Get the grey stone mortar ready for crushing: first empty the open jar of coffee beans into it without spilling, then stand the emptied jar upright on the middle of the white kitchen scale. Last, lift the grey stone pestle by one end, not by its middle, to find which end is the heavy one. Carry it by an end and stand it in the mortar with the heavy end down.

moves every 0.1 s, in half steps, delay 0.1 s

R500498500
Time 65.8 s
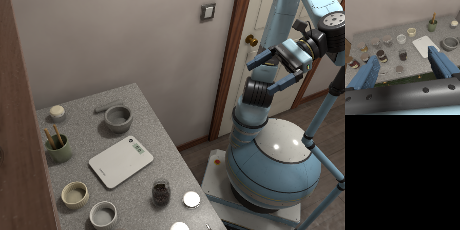C546 R562618400416547472464493593094e620595527

R490514495
R476542489500500497500
R463568480500500494500
R452584476500502494500
R446592473500502494500
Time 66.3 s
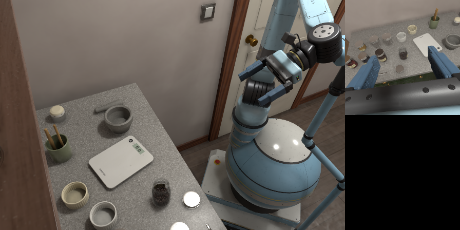C546 R555631396418549472465494593094e619594522

R446594473500500494500
R447594475500500494500
R447594475500502494500
R446594473499502493500
R446594473499500493500
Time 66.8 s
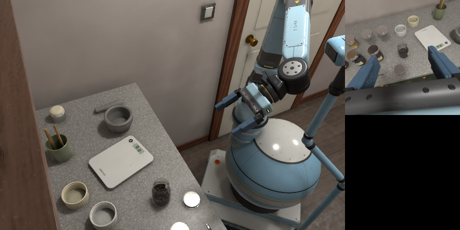C546 R540656389420554473466496594094e615592507

R447594475500500494500
R449592473500502494500
R446592473500502494500
R446592473500500494500
R447592475500500494500
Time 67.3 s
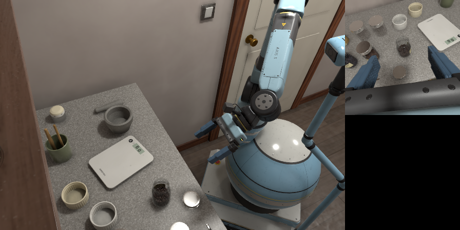C546 R526681382423558474467498594094e605592488

R452588476499502496500
R454580479499502496500e464516427
R461570481500500494500
R470554484
R474542489500502497500
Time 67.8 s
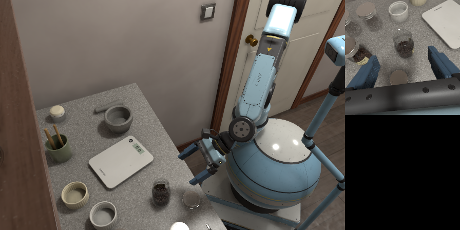C546 R514702377425561475467499595094e596596470

R486526491
R495510494
hold
hold
hold
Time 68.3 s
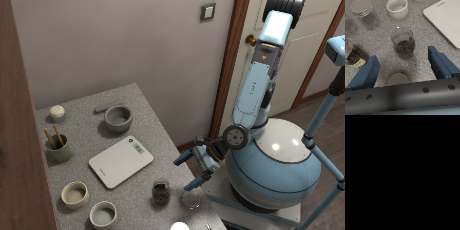C546 R512706376425562475468500595094e593597467

hold
hold
R501494501
hold
hold
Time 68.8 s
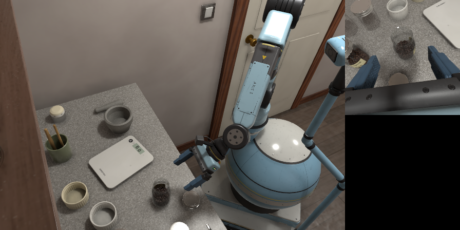C546 R512705376425562475468500595094e594597467

hold
R483516493
R465536488
R451552485
R448552485
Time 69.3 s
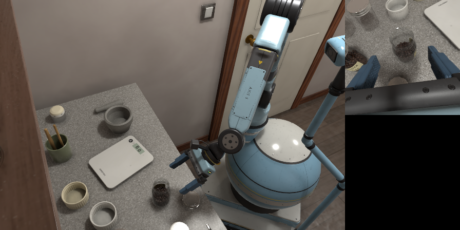C546 R506712374425562475468500595094e589600461

R447550483
R454542485
R461534487
R468528488
R475520490
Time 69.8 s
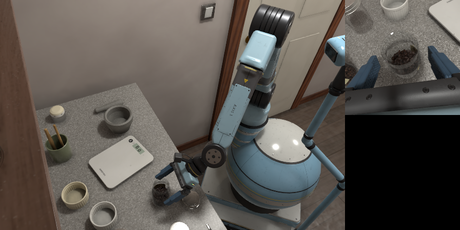C546 R495723370425562475468500595094e580606450

R481516493
R489506497
hold
hold
hold
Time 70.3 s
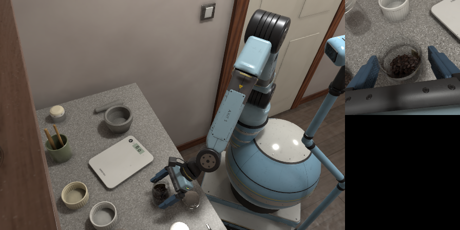C546 R492725369425562475468500595094e578608447

R501498499500500500460
R501498499500500500460
R500498500500500500460
R501498501500500500460
R501498501500500500460
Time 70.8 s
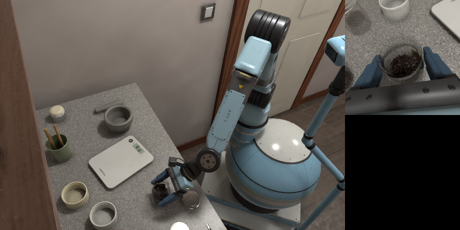C546 R492725369425562475468500595068e578608447

R501496499500500500460
R500492500500500500490e507498499
R499464501500500500490e518488514
R498432504500500500490
R495408515501500501500
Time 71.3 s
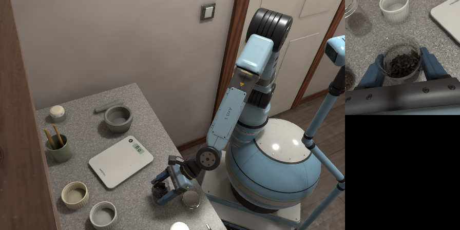C546 R491719370426562475468500595067e581606451

R489398526506500503500
R481396539507502505500
R476400548507502505500
R473404557510502505500
R471406561510502505500
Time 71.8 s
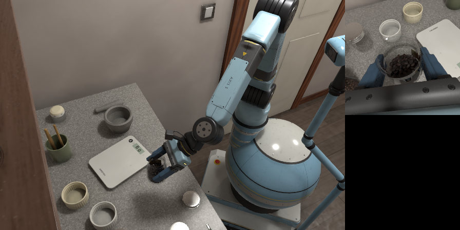C546 R486694381423561480469493595067e588598468

R468410564511502506500
R465416569512502505500
R464428576514504506500
R459438583515504508500
R456450591517504507500
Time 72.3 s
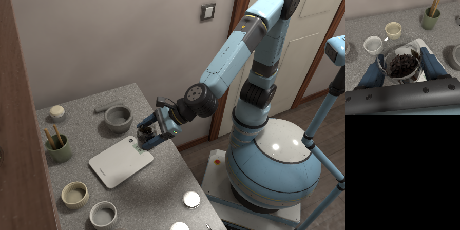C546 R477674400420559489472480594067e593594481

R454458595517504507500
R454468598518504508500
R452476600519504507500
R451486601519504507500
R452492600518504505500
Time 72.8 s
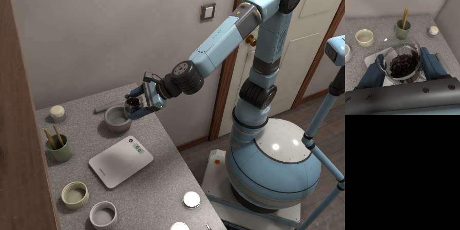C546 R464667426417555501477463590067e596593488

R452502600518504505500
R454510598518506505500
R455520597518506505500
R457528593518504505500
R459542589517504504500
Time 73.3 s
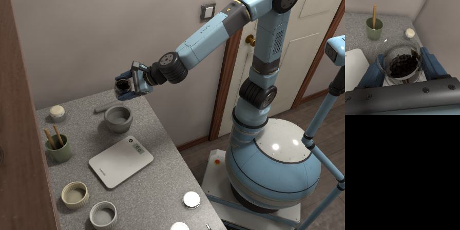C546 R452672451415550513482448584067e592594488

R462554580515504502500
R467568573514504504500e456512469
R470578568514504504500
R473580560513504502500
R476576557510504502500
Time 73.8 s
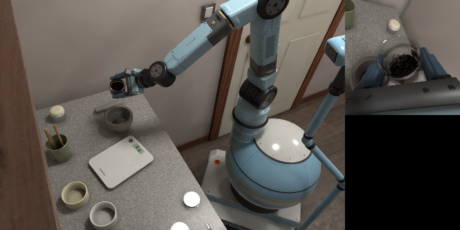C546 R443690471414546522486438577067e580597481

R481570544507502502500
R484560536507502502500
R489548526506502500500
R493536519
R498518510503500500500
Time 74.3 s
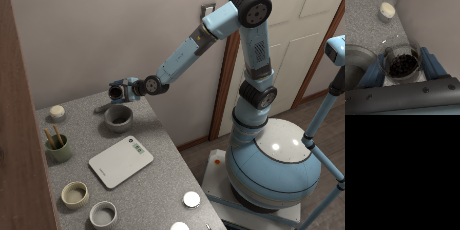C546 R439706479414545525487434574067e567601477

hold
hold
hold
hold
hold
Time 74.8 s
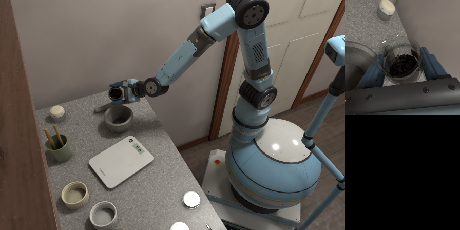C546 R439707480414544526487433573067e566602477

hold
R499494501514494501500
R494494503530488500500
R493496501540484499500
R493496501545482499500
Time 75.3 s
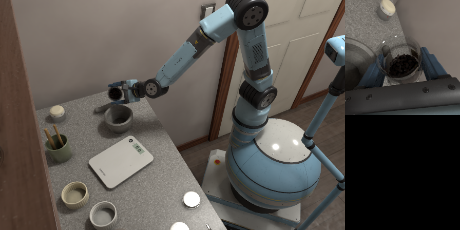C546 R437707480412540527482422559067e565603475

R494496500548482500500
R494496497548482500500
R496496496547484498500
R496494496550484498500
R498492491550486498500
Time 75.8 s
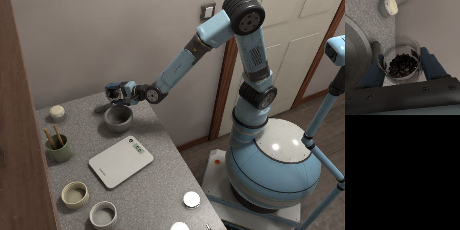C546 R436706479409529528474405517067e562605470

R498494491550488498500
R499494487547488498500
R501494489547490498500e496512466
R501494489545490499500e496514463
R499496487543492499500
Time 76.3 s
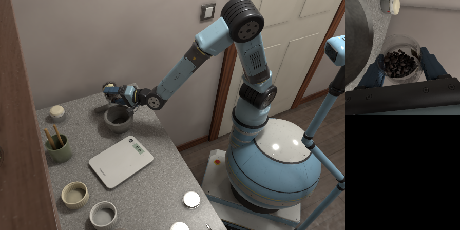C546 R435706477406519528473408473067e561608462

R501494489537494499500
R502496487536496498500
R502496490534496499500
R502496487533496500500
R502494487530496500500
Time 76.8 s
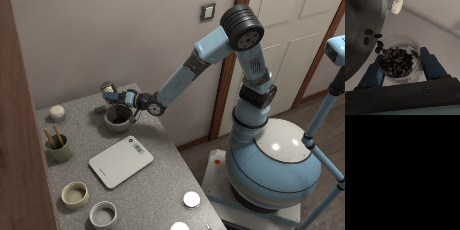C546 R435706474405511529474422444067e560611455

R502492487530496500500
R503486489530498500500
R505484488531498499500
R505482488530500497500
R504482486528500499500
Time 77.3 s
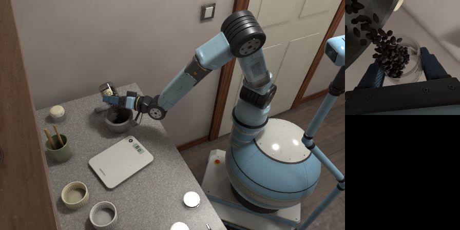C546 R436703471404505529474440424067e561613450

R504480486530500500500
R506480486530498500500
R506480489528500499500
R506484489526500498500
R505486490521500500500
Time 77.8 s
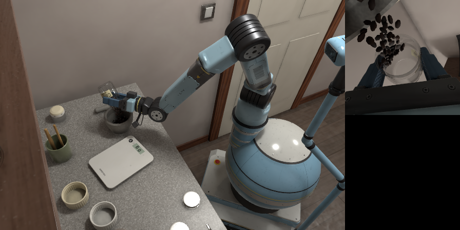C546 R437699467404499529474462411067e564614446

R506488492516500499500
R503492494508500500500
R501494499
hold
hold
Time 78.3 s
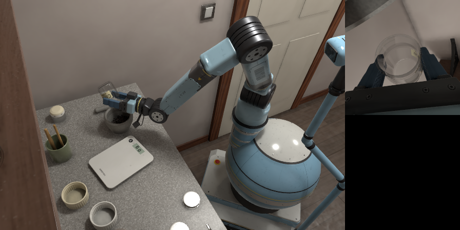C546 R437698466404497529474469409067e565614444

hold
hold
hold
hold
hold
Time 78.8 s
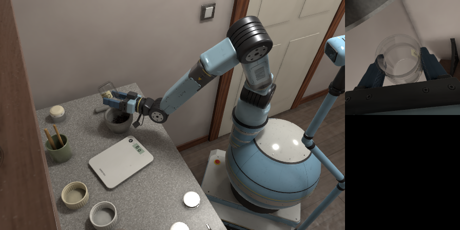C546 R437698466404497529474469409067e565614444

R501484499484500501500
R502472496463498501500
R503466492448498502500
R505472485440500503500
R507478472438500502500
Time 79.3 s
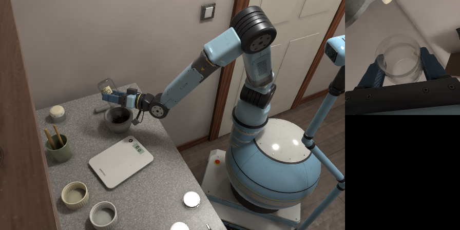C546 R438693464404505528475440424067e569608454

R508486464436502501500
R508494458436504501500
R509500454438504500500
R511506452439506501500
R511506452439508501500
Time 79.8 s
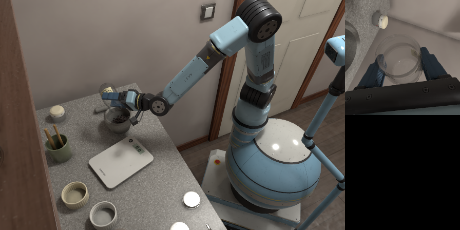C546 R440692454405519524474408471067e573604461

R510510451438510500500
R511512452439512498500
R511514452439514498500
R511514452439516498500e502502493
R511514452441516497500e502502490
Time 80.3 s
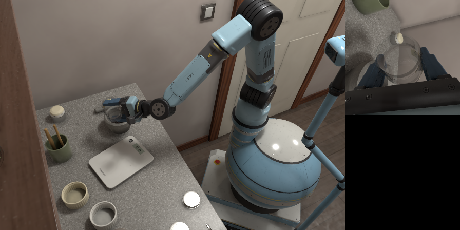C546 R442696441408533521473408528067e573604461

R511516450441518497500
R511518452441520497500
R511518452442522496500
R512518451442522496500
R511520452442524496500
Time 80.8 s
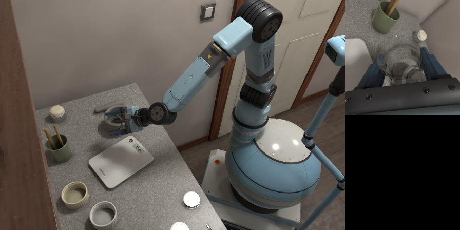C546 R445702428413546516481437576067e572605459

R511522452444526494500
R512526454445528493500
R512530454448528493500
R512532457451528493500
R509534462459524494500
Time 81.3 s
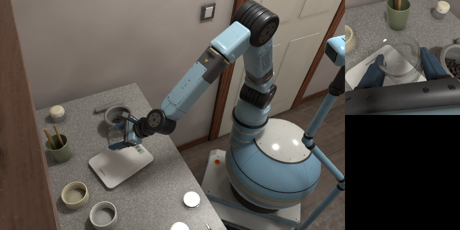C546 R447710416419558512501482598067e569607456

R507536472469518496500
R505536482479512498500
R505530490489506499500
R502526496496502498500
R501520499
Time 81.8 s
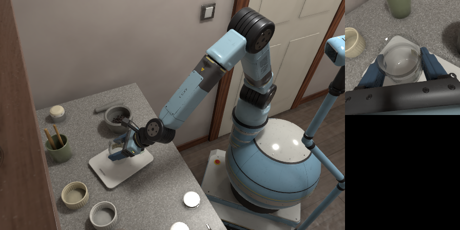C546 R448720411422562509511499599067e565611451

Re501506489
R503500500499500501500
hold
hold
hold
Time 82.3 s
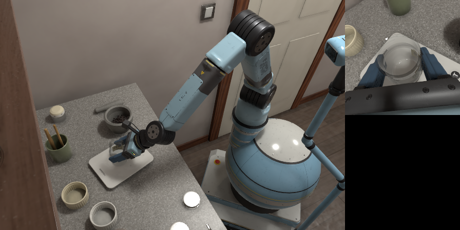C546 R448721412422561509511500599067e566611450

R501498499500500500519
hold
hold
hold
hold
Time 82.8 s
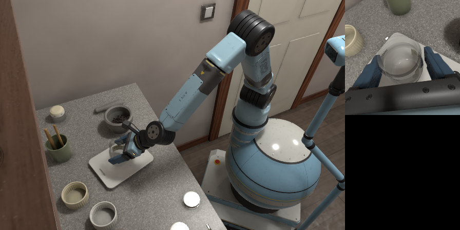C546 R449721411422562509511500599086e566611450

hold
R510486499
R524468497
R540448496
R547434498
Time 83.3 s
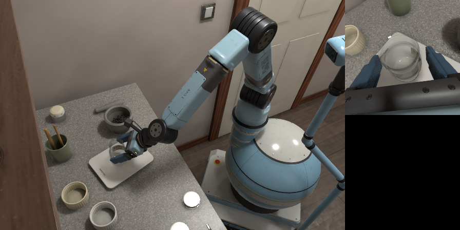C546 R453716411422561509511500599086e570608453

R541428503
R526428508
R512432513
R503438516
R498448515
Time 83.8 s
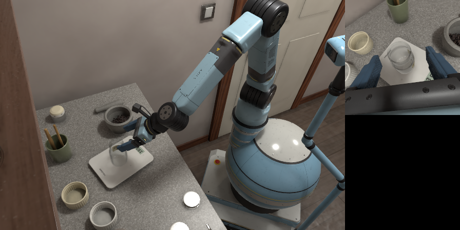C546 R459698413422561509511500599086e579601465

R494458514
R495470510
hold
hold
hold
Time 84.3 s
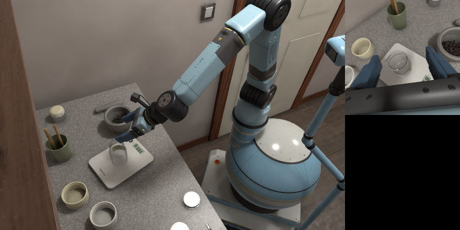C546 R458692415422562509511500599086e580599468

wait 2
R497496500
R491496502500498500500
R480494505500496503500
R468492510498494504500
R458492513498492507500
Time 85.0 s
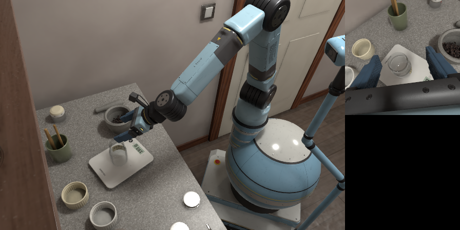C546 R455692416421561507509500600086e579600468

R451490520498490507500
R447490521498486507500e475504511
R441490527498484507500e471504516
R437492532498484507500e468506515
R437496538500482506500e468506515
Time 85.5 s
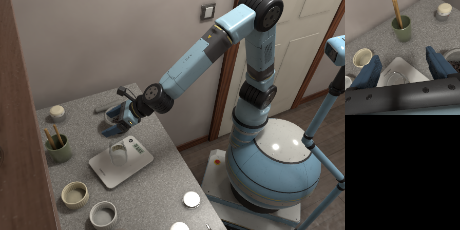C546 R441690422417556497498502600086e573601471

R440500546501480501500e466506520
R442504552501480499500e465508524
R447506558503480497500
R454514566504478496500
R462520572505478493500
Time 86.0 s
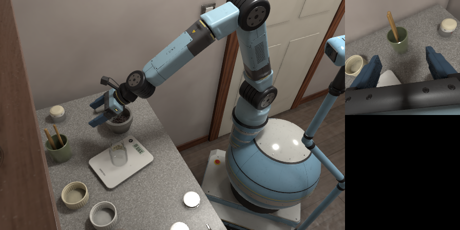C546 R426692435419556484480500598086e563603477

R469524579505480490500e466508534
R478526580506482486500e469508531
R484530587507484483500e470508532
R493534590508486482500e473508535
R501534588508488482500e476508536
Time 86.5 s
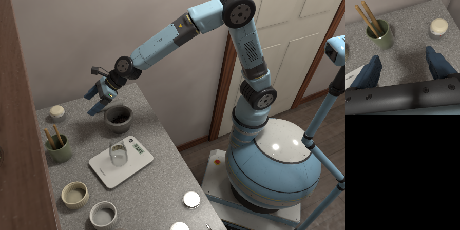C546 R419700457430566474464499593086e555605486

R507532585508490482500e480506534
R511530581507492483500e481506530
R513526574507492483500e484506528
R515522564505494485500e486506523
R514518555505496488500e491504519
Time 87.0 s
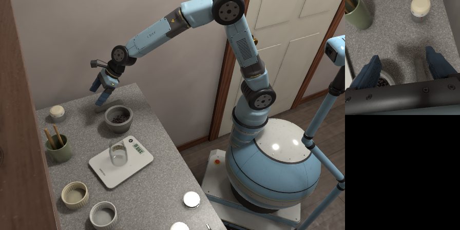C546 R421708478443578473456499590086e551607494

R512512540505498490500e492504515
R509506527502498493500
R505502514
R503498506501500499500
hold
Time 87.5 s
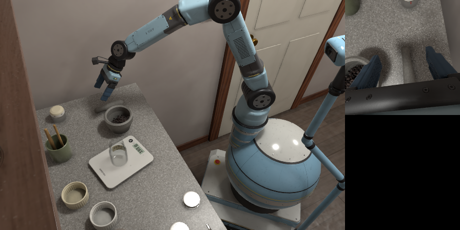C546 R424711486449582474454500589086e550607497

hold
hold
R492522494500500500468
R482548489
R474570486500502500500
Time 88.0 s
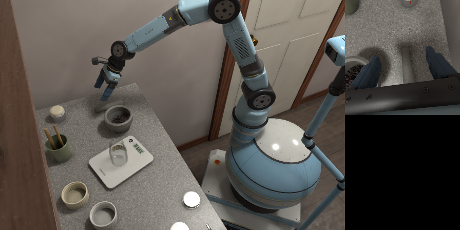C546 R422715485449582474455500589083e546609496

R472570487499502501500
R475568487
R479556492
R485540489
R488530492
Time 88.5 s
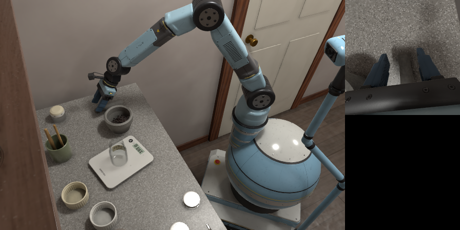C546 R416732482449582474455501589054e534617497

R490520495
R493516495
hold
hold
R501496501
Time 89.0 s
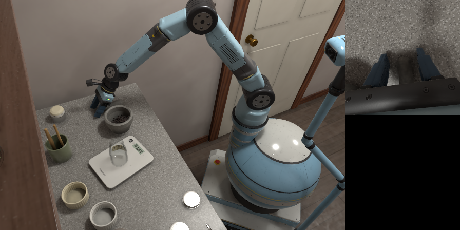C546 R414737481449582474455500589054e531620498

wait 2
R501496499500500500460
R501496499500500500460
R500496500500500500460
hold
R503498500500500500460
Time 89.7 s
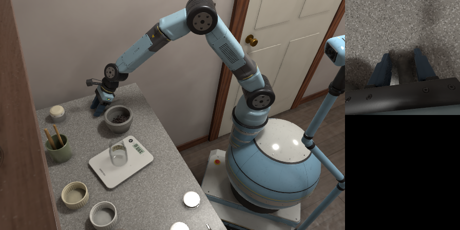C546 R413737481449582474455500589036e531620498

R503498500500500500464
R501496499
hold
R503484500
R506464503
R508446503
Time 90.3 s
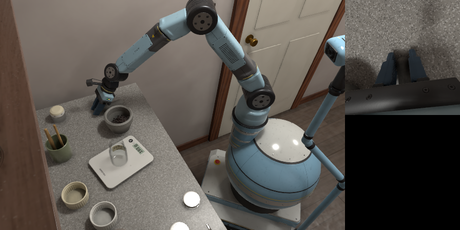C546 R414735482449582474455501590027e533618497

R511444503
R512448505
R514458506
R510472505
R506486500
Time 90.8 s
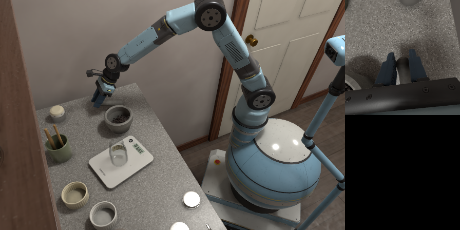C546 R417723483449582474455501590027e540614495

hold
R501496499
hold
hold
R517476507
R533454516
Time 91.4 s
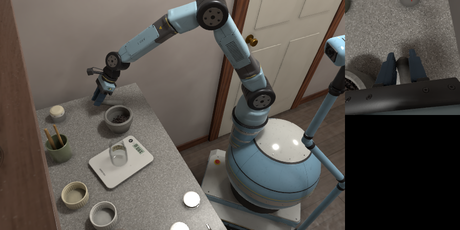C546 R418722483449582474455501589027e541613495

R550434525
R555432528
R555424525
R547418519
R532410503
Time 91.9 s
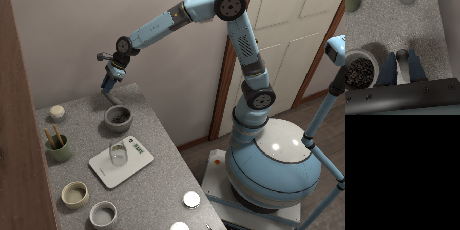C546 R431704490449582474455500590010e558603497

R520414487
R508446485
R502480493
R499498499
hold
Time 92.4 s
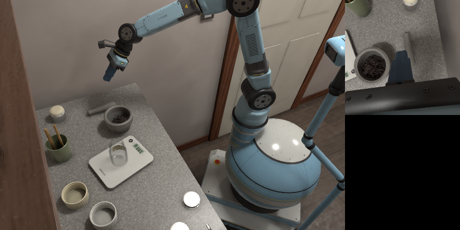C546 R433692488449582474455501589000e565600495

R500498500500500500540
R488518495500500500540
R469542490500500500540
R454562485500498500540
R450568483500498503540
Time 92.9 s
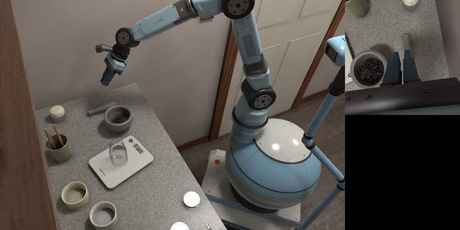C546 R427700486449582474455501589019e557604495

R451568485500500503540
R457560488501500501540
R467546490501498501540
R475534490499498501540
R486518496499500501500
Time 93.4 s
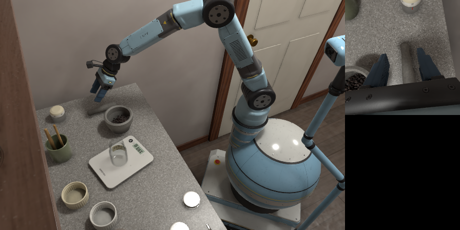C546 R417715483449582473454500589064e543611495

hold
R501498499
hold
hold
R492516494500502500468
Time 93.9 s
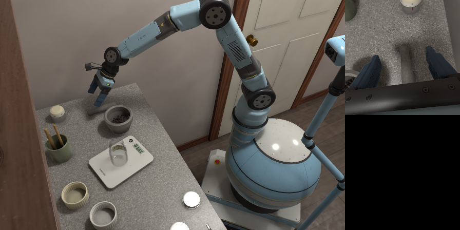C546 R416716482448581473454500589086e542612495

R479536489
R471554486500502500500
R471556486
R474550486500502500500
R479540489
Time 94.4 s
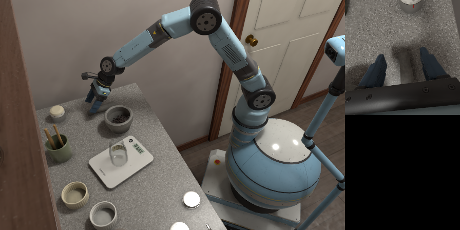C546 R409729479448582474456500590057e532619493

R488532492
R490526495
R493518495
R494512497
hold
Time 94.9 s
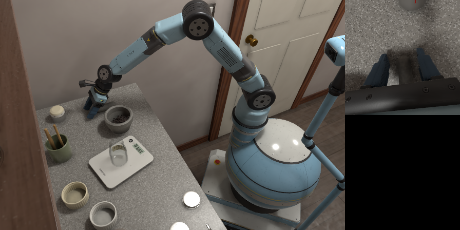C546 R406736478448581474456500590054e527623493

R499500499
hold
hold
hold
R503496500501500501460
R503496500501500501460
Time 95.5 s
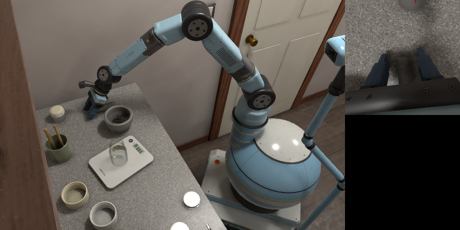C546 R406737478448581475456500590054e527624493

R501496499500500500460
R500498500499500499460
R500498500500500500461
hold
hold
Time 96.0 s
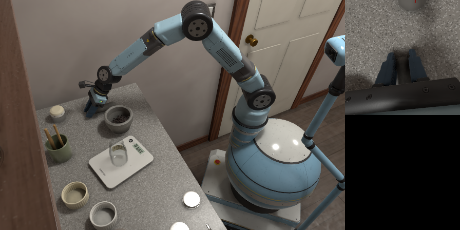C546 R406737478448581475456500590027e527624493

hold
R503484500
R507460502
R515436505
R524422511
R536418516
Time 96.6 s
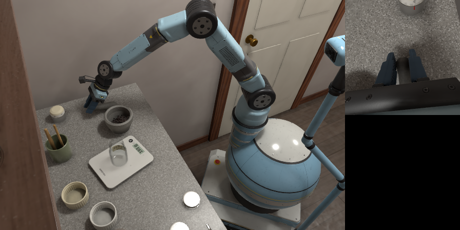C546 R409726479448581475456500590027e533618492

R547416522
R555420525
R561422529
R555418523
R542406513
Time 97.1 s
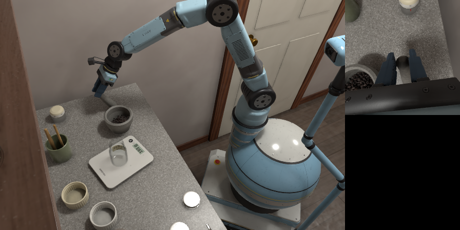C546 R422706486447581475456500590027e551606494

R529402490
R527404470
R533414444500498500500
R539428424500496500500
R543446413500496500500
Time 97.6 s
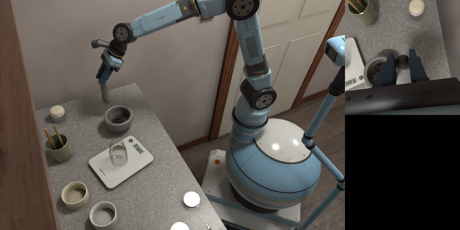C546 R431684475448582474455500589027e566600490

R544464412500496500500
R541486423
R530510441499498501500
R519528461
R511536482
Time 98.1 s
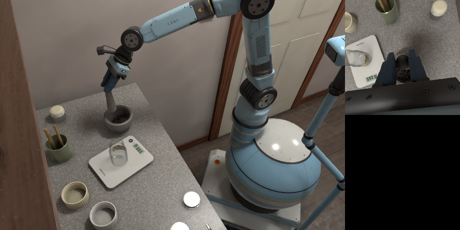C546 R439683458448581473453500588027e573598487

R506532495
R503528500
R501516501
R500506500
hold
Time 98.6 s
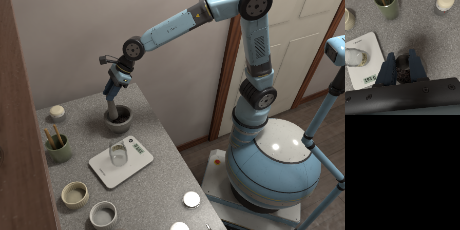C546 R439690457448581473453500588027e571599486

hold
R503494500
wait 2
R500498500
R500502500
R499506499
R500508497
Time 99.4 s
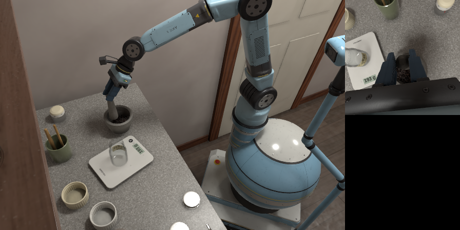C546 R439691457449581473453500588027e571599486

R499508499
R497506497
R497506497
R497506497
R497508497
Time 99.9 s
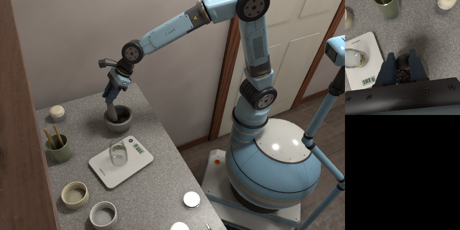C546 R438694456449581473453500588027e569600486

R497506497
R497506497
R496504498
R494506497
R494506497
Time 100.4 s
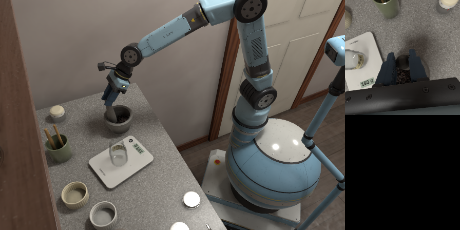C546 R437696456449581473453500588027e566601485

R496506496
R497506497
R496506496
R494506497
R494506497
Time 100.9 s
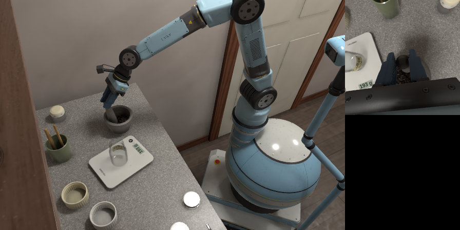C546 R435699455449581473453500588027e564602484

R494506497
R496506496
R496506496
R496506496
R493508495
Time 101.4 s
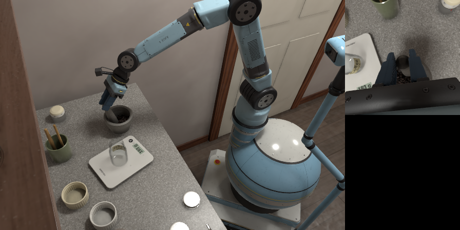C546 R434701454449581473453500588027e562603483

R493508495
hold
R504496502
hold
hold
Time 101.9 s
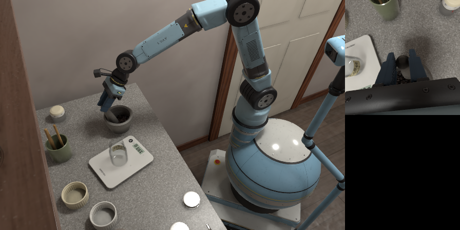C546 R433702454448581472453500588027e561603483

hold
R503496500
hold
hold
hold
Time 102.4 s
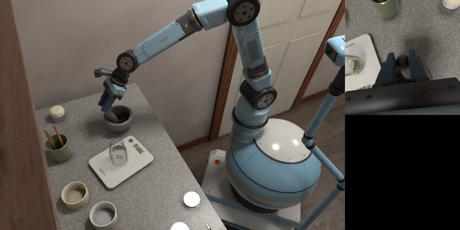C546 R433702454448581473453500588027e561603483

hold
hold
hold
hold
R501498499500500500535
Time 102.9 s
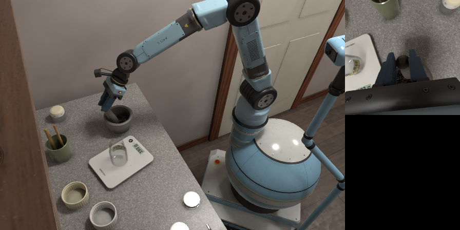C546 R433702454448581472453500588027e561603483

hold
hold
R501498501
hold
hold
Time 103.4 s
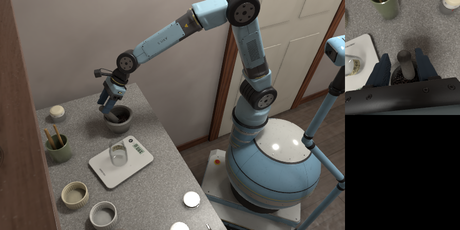C546 R433702454449581472453500588058e561603483

R503494500
R510480505
R521462511
R529444514
R533432516
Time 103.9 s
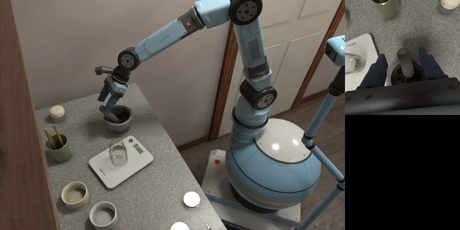C546 R436697455448581472453500588062e567600485

R533428516
R529430514
R525436513
R521442511
R518452508
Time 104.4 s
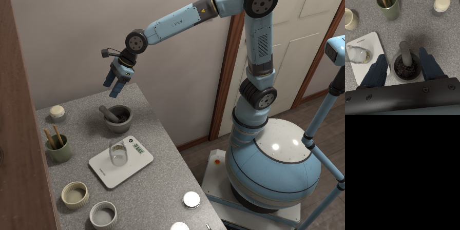C546 R443680459448581472453500588062e579596489

R512462508
R508478503
hold
hold
hold
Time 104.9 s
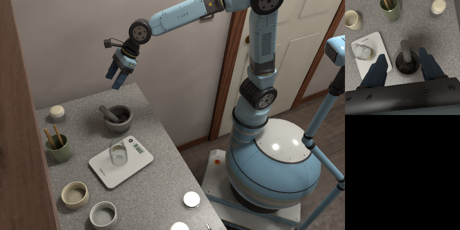C546 R445674460449581473453500588062e582595490

hold
hold
hold
hold
hold
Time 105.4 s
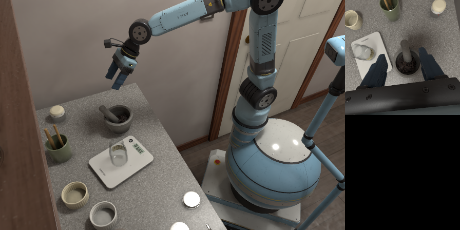C546 R445674460449581472453500588062e582595490

hold
hold
hold
hold
hold
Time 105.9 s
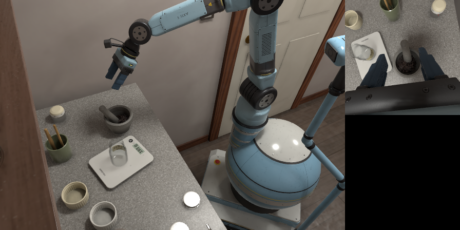C546 R445674460449581472453500588062e582595490

hold
hold
hold
hold
hold
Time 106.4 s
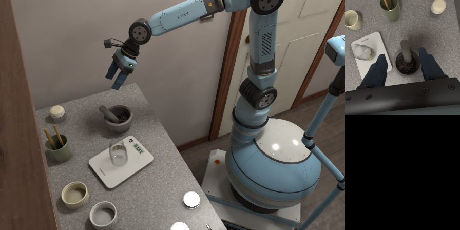C546 R445674460449581472453500588062e582595490

done
